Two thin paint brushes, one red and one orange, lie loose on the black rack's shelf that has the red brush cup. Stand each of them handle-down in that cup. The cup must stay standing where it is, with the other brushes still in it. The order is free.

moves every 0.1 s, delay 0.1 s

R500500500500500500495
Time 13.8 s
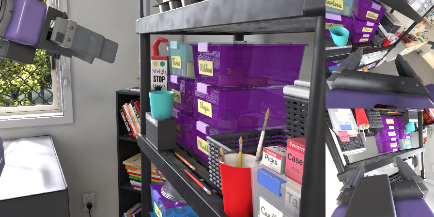C511 R472502375564532570427495569094e380441364 L439508507584534458468471410094e351444485

R502503504498499500500
R505509510496496499487
R510515517494494499500
R514519522492492499477
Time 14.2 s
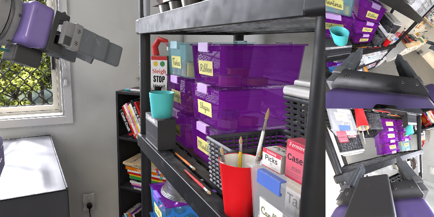C511 R474506379561535571424500565082e383441362 L439508507584534458468471410094e351444485

R516523526489490499500
R517527530488489499488
R519528532487489498500
R520529532487489498489
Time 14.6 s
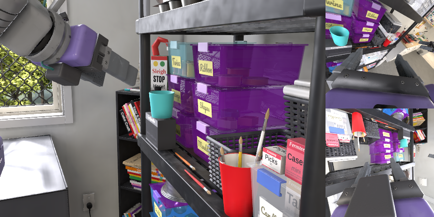C511 R482517392550546573415511551059e394443355 L439508507584534458468471410094e351444485

R522530532488489498500
R522530532488490498490
R523530532488490498500
R523530531488490499489
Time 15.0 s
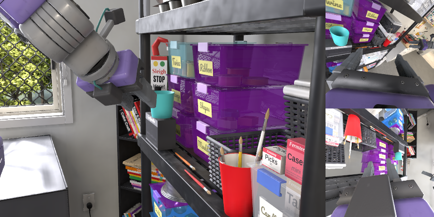C511 R491530406539558571408521533038e412448349 L439508507584534459468471410094e351444485

R523530531489490499500
R524530531489490498493
R523531530488490498500
R522531529488490498497
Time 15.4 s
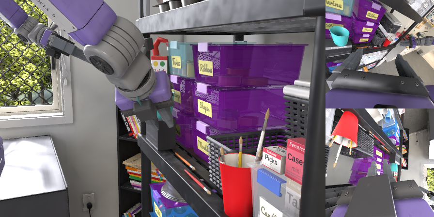C511 R501543419530569566405527514020e432457352 L439508507584534459468471410094e351444485

R522533528487489498500
R521534526487489498500
R520534525487489498500
R519535524487489498500
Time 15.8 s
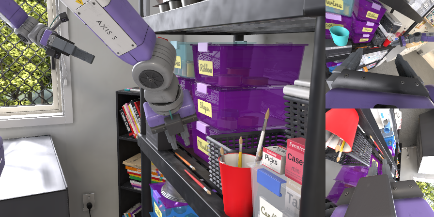C511 R510557431521580556405530492017e447465367 L439508507584534459468471410094e351444485

R519535523487489498500
R519535523487489498500
R517532521490492498500
R513528518495496499500
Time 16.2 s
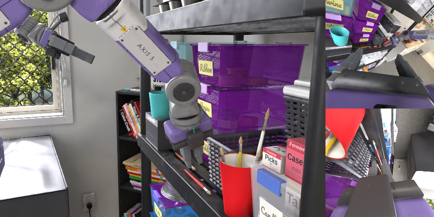C511 R518572441515589544409529472017e456477385 L439508507584534459468471410094e351444485

R510522514498498500500
R507516510
R504509506
hold
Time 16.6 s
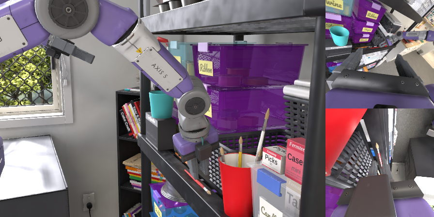C511 R522580445514589542409529470017e460484391 L439508507584534458468471410094e351444485

hold
hold
hold
R502506501500501499500
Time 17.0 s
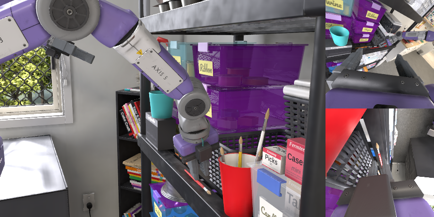C511 R522580446514589542409529470017e460484391 L439508507584534458468471410094e351444485

R503511502
R503512502
R503510501
R502509500
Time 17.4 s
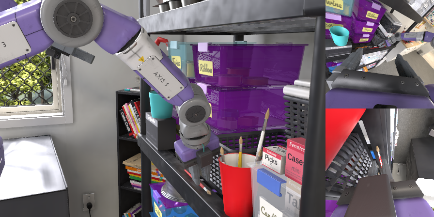C511 R523584446515589542409530471017e461488392 L439508507584534458468470410094e351444485

R501508500
hold
R500502500
hold
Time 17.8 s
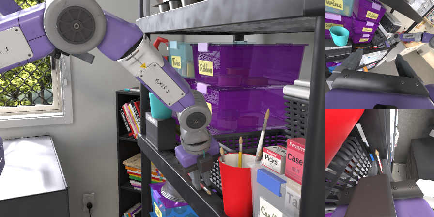C511 R523587446516589542409530471017e462490392 L439508507584534458468471410094e351444485

R500500500500500500489
hold
hold
hold
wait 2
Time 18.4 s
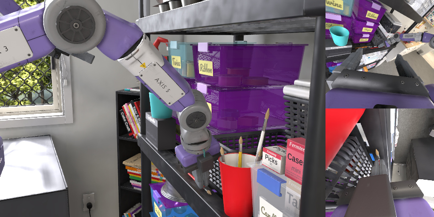C511 R523586446516589542409530471003e462489392 L439508507584534458468471410094e351444485

hold
hold
R500496500500500500515
R499492499
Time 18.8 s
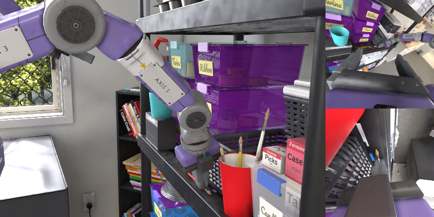C511 R523586446516589542409530471003e461489392 L439508507584534458468470410094e351444485

R499492500
hold
hold
hold
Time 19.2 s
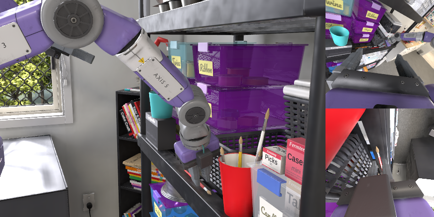C511 R523584446516589542409530471018e461487392 L439508507584534458468470410094e351444485

hold
hold
R501504500500500501500
R502508500
R502510500
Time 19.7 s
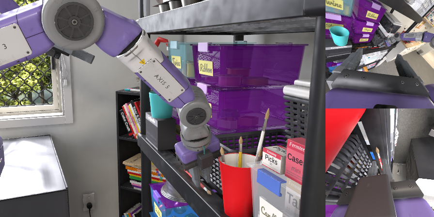C511 R523585446515589542409529471018e461489392 L439508507584534458468471410094e351444485

R501508500
R501504500501499500500
R501505500500499500489
hold
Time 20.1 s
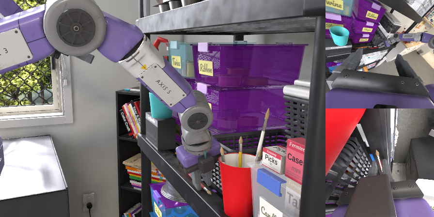C511 R523587446514589543409529470018e462491392 L439508507584534458468471410094e351444485

hold
R501505500500500500500
R503504501
R501503501500500500497
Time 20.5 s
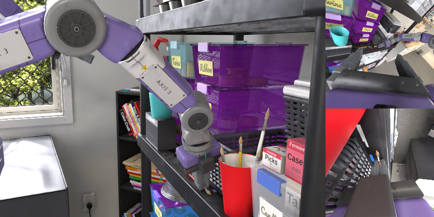C511 R523587446514589543409528470006e462491392 L439508507584534458468471410094e351444485

hold
hold
R501503501500500499504
hold
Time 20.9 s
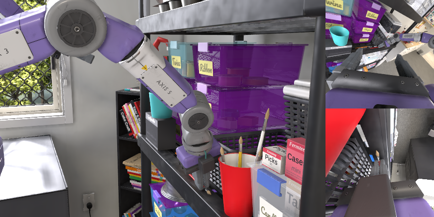C511 R523587446514589543409529470006e462491392 L439508507584534458468471410094e351444485

hold
hold
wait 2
R499493499498499499500
R498482497495498497500
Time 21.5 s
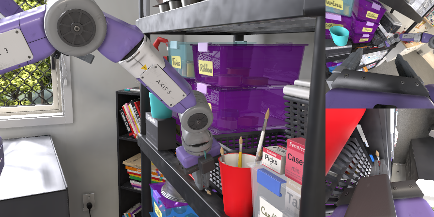C511 R523586446515590542409529470006e461489392 L439508507584534458468471410094e351444485

R498471495491498495500
R497467494489497494500
R498465493487496492500
R500466491485496492500
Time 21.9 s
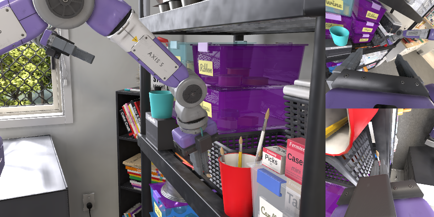C511 R522573443522593529414532461006e454477398 L439508507584534458468471410094e351444485

R502467491484495492500
R502467491484495491500
R502467490484496491500
R502469488484496491500
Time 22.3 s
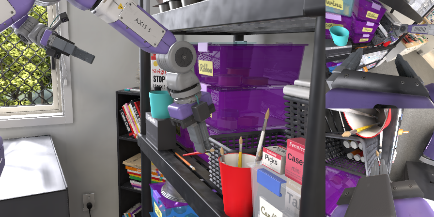C511 R523558439533594508421532448006e444469406 L439508507584534458468470410094e351444485

R504470485484495491500
R504471483484495491500
R505472481484496491500e484490508
R505473480484496492500e485491507
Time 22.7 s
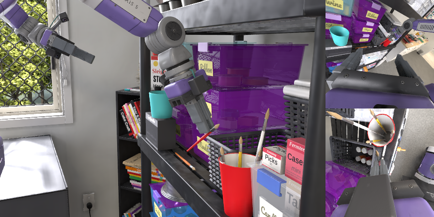C511 R525546432545589490429528435006e435463411 L439508507584534458468470410094e351444485

R505473478484496492500e484492508
R505473478484495491500
R505474478484495491500
R505473479484496491500
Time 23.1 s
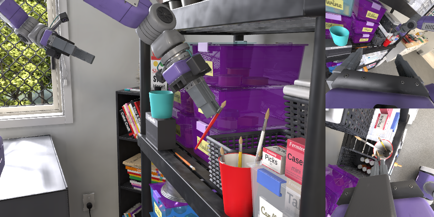C511 R527534422557578473437520425006e428460414 L439508507584534458468470410094e351444485

R508476480484496491500
R512481483485496491500
R521489489485495491500
R527496494485495492500
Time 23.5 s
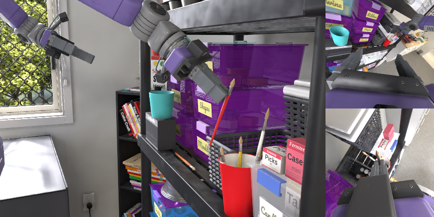C511 R532526415568562462445510417006e425462420 L439508507584534458468471410094e351444485

R528501497486496493500
R526503499489497493500
R519503500492498495500
R513502500495498497500
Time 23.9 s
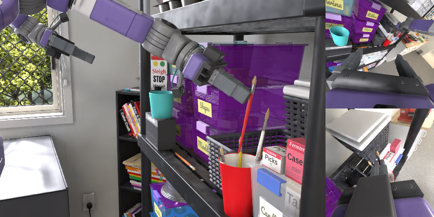C511 R543526414575548455449500414006e430472427 L439508507584534458468470410094e351444485

R506502500497499498500
R502501500499499499500
hold
hold
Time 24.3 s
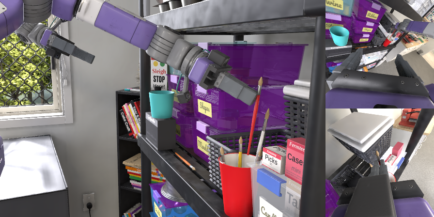C511 R545527414577546455450498413006e431474428 L439508507584534458468470410094e351444485

R499510500
R498521500
R497532501
R496539502
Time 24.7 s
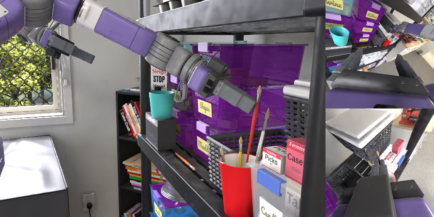C511 R544535415577546455450498413006e431478432 L439508507584534458468471410094e351444485

R495542502
R495541501
R496535501
R497527501500501501500
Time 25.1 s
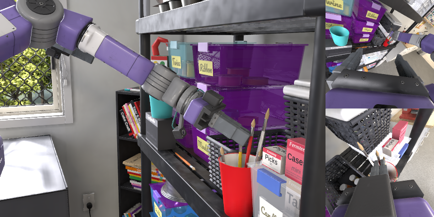C511 R542552415577546455450498413006e431490439 L439508507584534458468470410094e351444485

R498518501
R499510501500500500511
R499504501
hold
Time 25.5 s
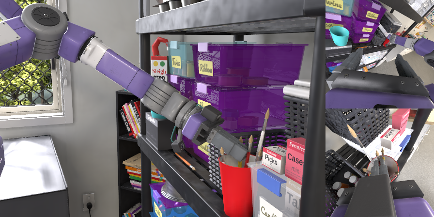C511 R542557415576546455450498414006e431493440 L439508507584534458468471410094e351444485

R500500500
hold
hold
hold
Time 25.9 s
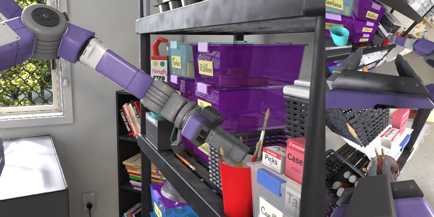C511 R542557415576546455450498414017e432493440 L439508507584534458468471410094e351444485

hold
R494496504502501502500
R488491507505502504500
R482486510509503506500
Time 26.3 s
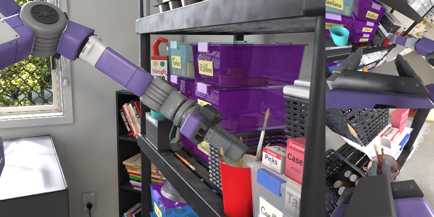C511 R539555417574550455449500414017e431489439 L439508507584534458468470410094e351444485

R477485512511504507500
R476487516513505508500
R476492520514506510500
R480500524515506510500
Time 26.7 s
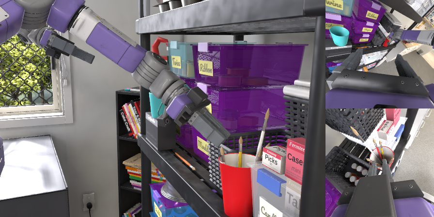C511 R529550424565566461442509419017e428474430 L439508507584534458468470410094e351444485

R483508527515506510500
R485513529515506510500
R487515530515506510500
R489516532515506510500
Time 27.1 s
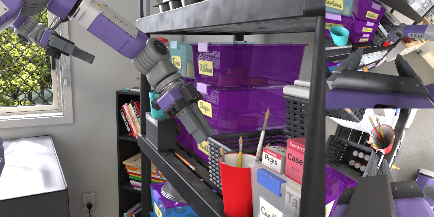C511 R522555436551582473433517427017e432471425 L439508507584534458468470410094e351444485

R490517533515506510500
R490517534515505510500
R491517534515505510500
R492517535515506509500
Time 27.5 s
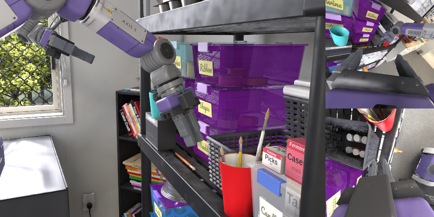C511 R518562451536592489425522438017e439476423 L439508507584534458468471410094e351444485

R492517534515506509500
R494517532515505510500
R496516529515505510500
R497517527515506510500
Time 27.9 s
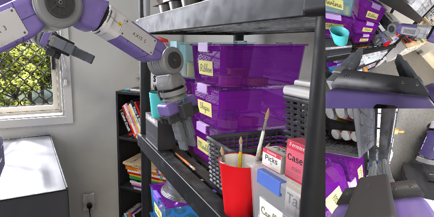C511 R515569465523597507417523450017e446483421 L439508507584534458468471410094e351444485

R498517526515506509500
R500518525515505509500
R503518524515505509500
R506516520513505508500
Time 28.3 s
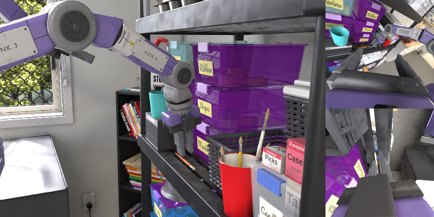C511 R515577476511596527410520462017e453494419 L439508507584534458468471410094e351444485

R508513516511504507500
R507510512508503505500
R506508508506502503500
hold
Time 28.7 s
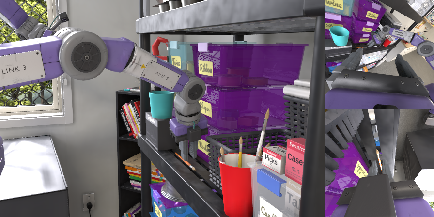C511 R518581481505592538406517469017e457506418 L439508507584534458468471410094e351444485

R501501501
hold
hold
R501506501500501500500
R502511501
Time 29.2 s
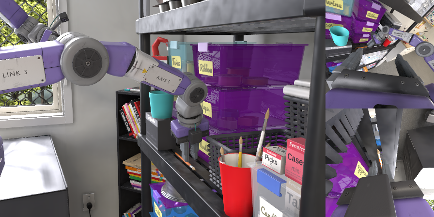C511 R519582482505592539406518470017e457507418 L439508507584534458468471410094e351444485

R502513500500501500500
R501510500
R501508500
R501507500
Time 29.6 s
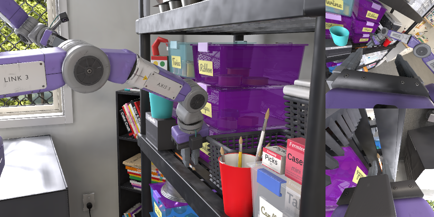C511 R519586482505592539406518471017e457511418 L439508507584534458468470410094e351444485

hold
R500504500
hold
R500504500500500500489
hold
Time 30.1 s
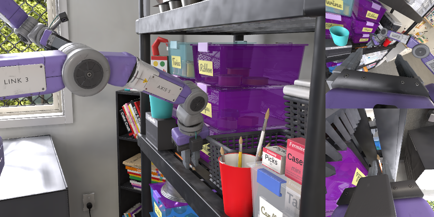C511 R519587482505592539406518471017e457512418 L439508507584534458468471410094e351444485

hold
hold
hold
R502503501500500500500
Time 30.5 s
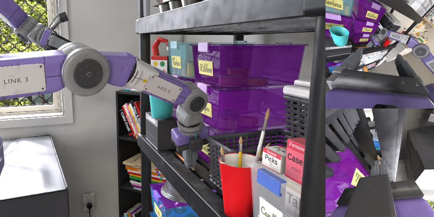C511 R519587482505592539406517471006e457512418 L439508507584534458468471410094e351444485

R501503501500500500497
hold
R501503500500500500504
hold
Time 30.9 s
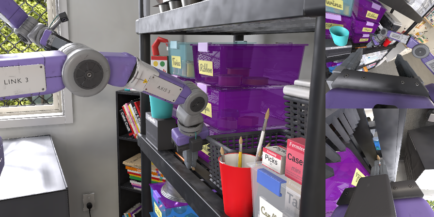C511 R519587482505592539406517471006e457512418 L439508507584534458468471410094e351444485

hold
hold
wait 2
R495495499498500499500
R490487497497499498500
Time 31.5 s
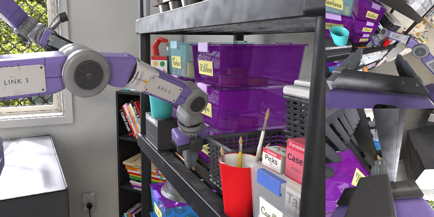C511 R519587482505592538406517471006e457510418 L439508507584534458468471410094e351444485

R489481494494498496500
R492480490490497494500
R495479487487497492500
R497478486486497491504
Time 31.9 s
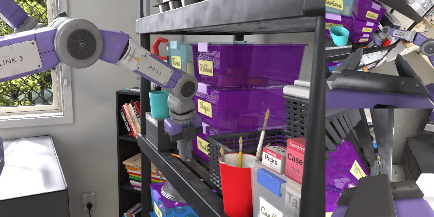C511 R515578478512596526409521465007e452495421 L439508507584534458468471410094e351444485

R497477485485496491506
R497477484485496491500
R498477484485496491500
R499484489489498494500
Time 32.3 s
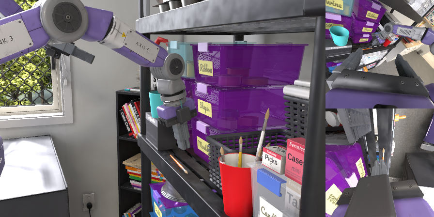C511 R514569471524597507414524454003e444486425 L439508507584534458468471410094e351444485

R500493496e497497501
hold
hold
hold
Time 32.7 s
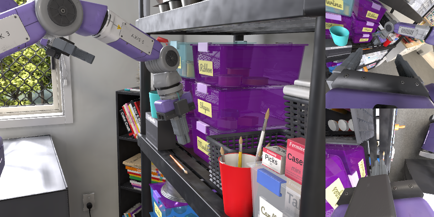C511 R514567470526597503415524453003e443485425 L439508507584534458468470410094e351444485

hold
R499502501502501501504
R499505502505502503506
R499508502508503505500
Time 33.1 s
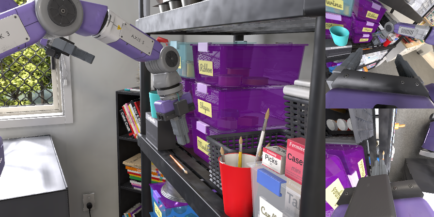C511 R514568471524597506414524455008e444485424 L439508507584534458468471410094e351444485

R498509503510503505507
R498509506512503506500
R499508507513504507500
R500511506514504508500
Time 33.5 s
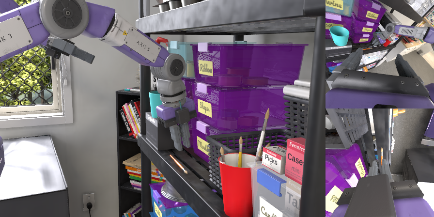C511 R513572473516596521410523464015e448486419 L439508507584534458468471410094e351444485

R500514506514504507500
R499516505512504506500
R498516504509503505503
R499515502506502503500
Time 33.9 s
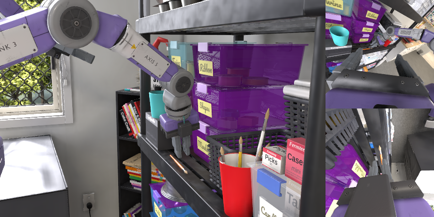C511 R513578475509593537406520473015e454490413 L439508507584534458468471410094e351444485

R500513501503501502500
R499508501
hold
hold
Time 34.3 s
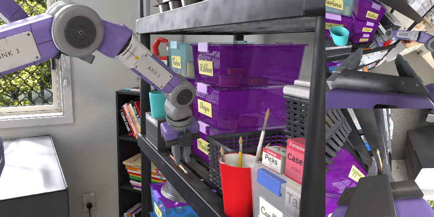C511 R512582475508592539405519474018e456492412 L439508507584534458468470410094e351444485

hold
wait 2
R502506500
R504511500
R504512500
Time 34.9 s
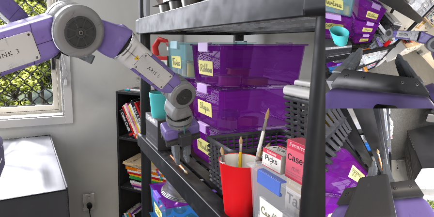C511 R513583475508592539405519474018e456494412 L439508507584534458468471410094e351444485

R502510500501500500500
R501508500
R500507500
hold
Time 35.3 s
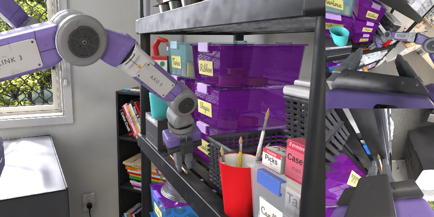C511 R514587475508591540405519474018e457497412 L439508507584534458468471410094e351444485

R500504500
R500504500499500500488
hold
hold
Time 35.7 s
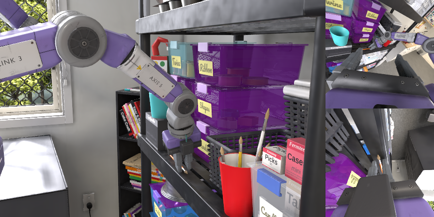C511 R514587475508592539405519474017e457497413 L439508507584534458468471410094e351444485

hold
hold
hold
R500493498498499498497
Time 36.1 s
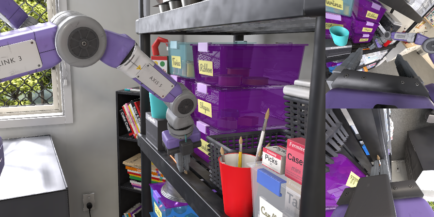C511 R513587475508592539405519474007e457497413 L439508507584534458468471410094e351444485

R498482494495499497500
R497472491492498495500
R497468487489497493500
R500468484486496492500
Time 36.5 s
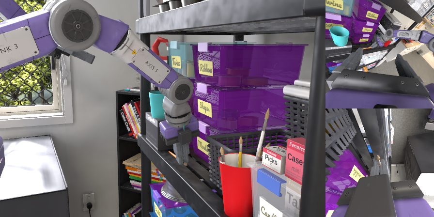C511 R512577471513595529408522469006e452487415 L439508507584534458468471410094e351444485

R503471482484496491500
R505473481484496491500
R505473480484496491500
R505472480484496490500
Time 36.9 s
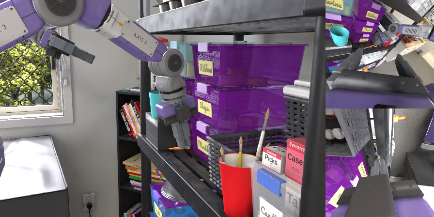C511 R514565463525597508413526458006e443478420 L439508507584534458468470410094e351444485

R505472480484496490500
R505472479483496491500
R506471477483496491500
R507469475484496490500
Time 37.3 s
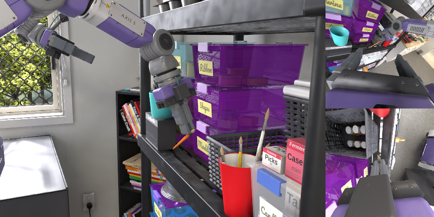C511 R516552454538591487420526446006e435473423 L439508507584534458468470410094e351444485

R508469473484496490500
R508468470484496491500
R509467469484496491500
R510466468484496490500
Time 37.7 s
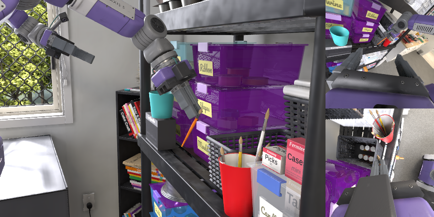C511 R520538441552580470427523435006e428467424 L439508507584534458468470410094e351444485

R510466467484496490500
R510467468484496491500
R511471470484496491500
R512479475484496490500
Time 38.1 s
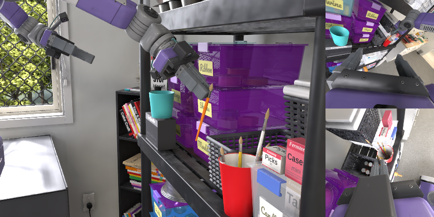C511 R524524428564563456434516426006e421464425 L439508507584534458468471410094e351444485

R513488480484496490500e493508513
R514497486484496490500e496516519
R514504490484496490500e498523525
R512507494486497492500e498526525
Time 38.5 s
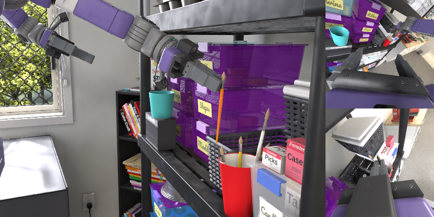C511 R530522421575541448441507420006e419470433 L439508507584534458468471410094e351444485

R510507496489497494500e499524520
R508506498492498495500e499520515
R505504498494498496500e500514510
Re499507505
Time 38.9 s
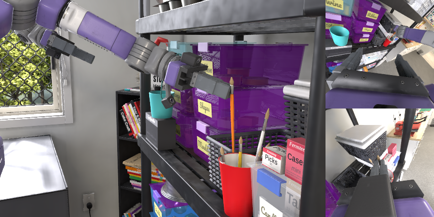C511 R534525419579528446444500417006e419478439 L439508507584534458468470410094e351444485

hold
hold
R500500500
R500502500
R500511500
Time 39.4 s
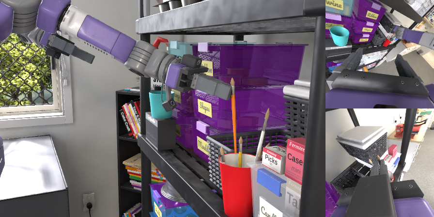C511 R534525419580527446444500417006e419479440 L439508507584534458468471410094e351444485

R500521500
R501532499
R501539499
R500542499
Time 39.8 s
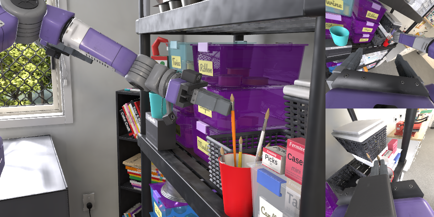C511 R534538419580527446444500417006e421487444 L439508507584534458468471410094e351444485

R500540500
R500535500
R500527500499501500500
R500518501
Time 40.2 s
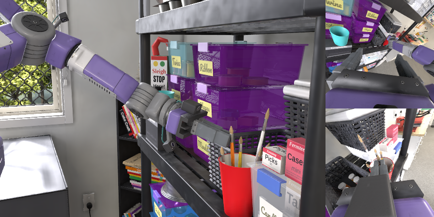C511 R534553419579527446444499417006e423499447 L439508507584534458468471410094e351444485

R500510501500500501511
R500504500
hold
hold
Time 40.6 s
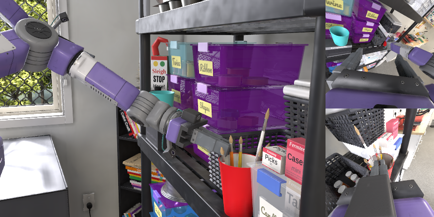C511 R534555419579528446444499417006e423500448 L439508507584534458468471410094e351444485

hold
hold
hold
hold
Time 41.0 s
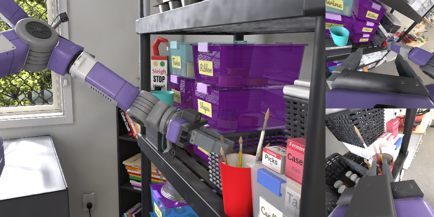C511 R534555419579528446444499417017e423500448 L439508507584534458468470410094e351444485

hold
R494497504
R487493509
R480488513
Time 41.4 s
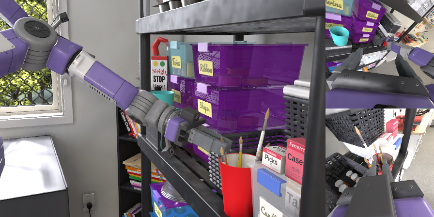C511 R532554421579528446444499417017e421499448 L439508507584534458468470410094e351444485

R475486516500500500504
R471484517
R468483515500500500533
R465482507
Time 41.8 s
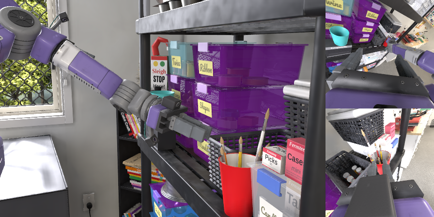C511 R519547428580528446444499417033e409491450 L439508507584534458468470410094e351444485

R463483500500500500540e467479499
R467485497500500500533e471481497
R473489497500500500532e476486497
R481492497e483491497
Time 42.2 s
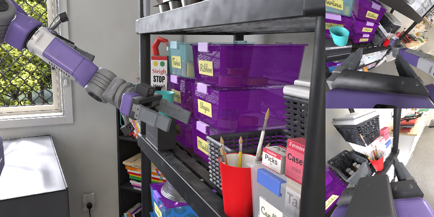C511 R505541427580528447445499417090e396484449 L439508507584534458468471410094e351444485

R488494498e490493497
R494497499
hold
hold
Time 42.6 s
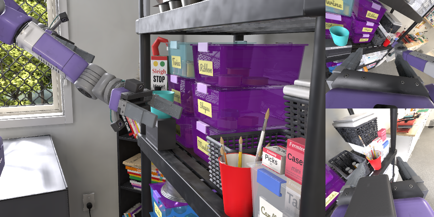C511 R502539427580528446444499417094e393482449 L439508507584534458468471410094e351444485

hold
hold
hold
hold
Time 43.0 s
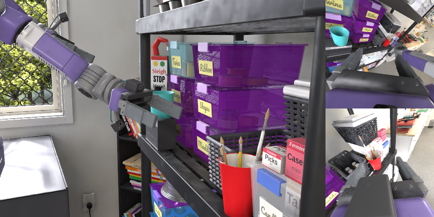C511 R502539427580528446444499417094e393482449 L439508507584534458468471410094e351444485

hold
hold
hold
hold
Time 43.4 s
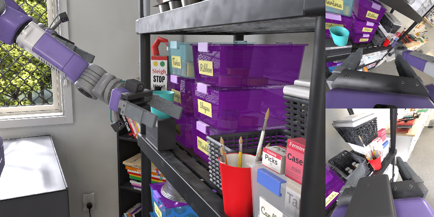C511 R502539427580528446444499417094e393482449 L439508507584534458468471410094e351444485

done
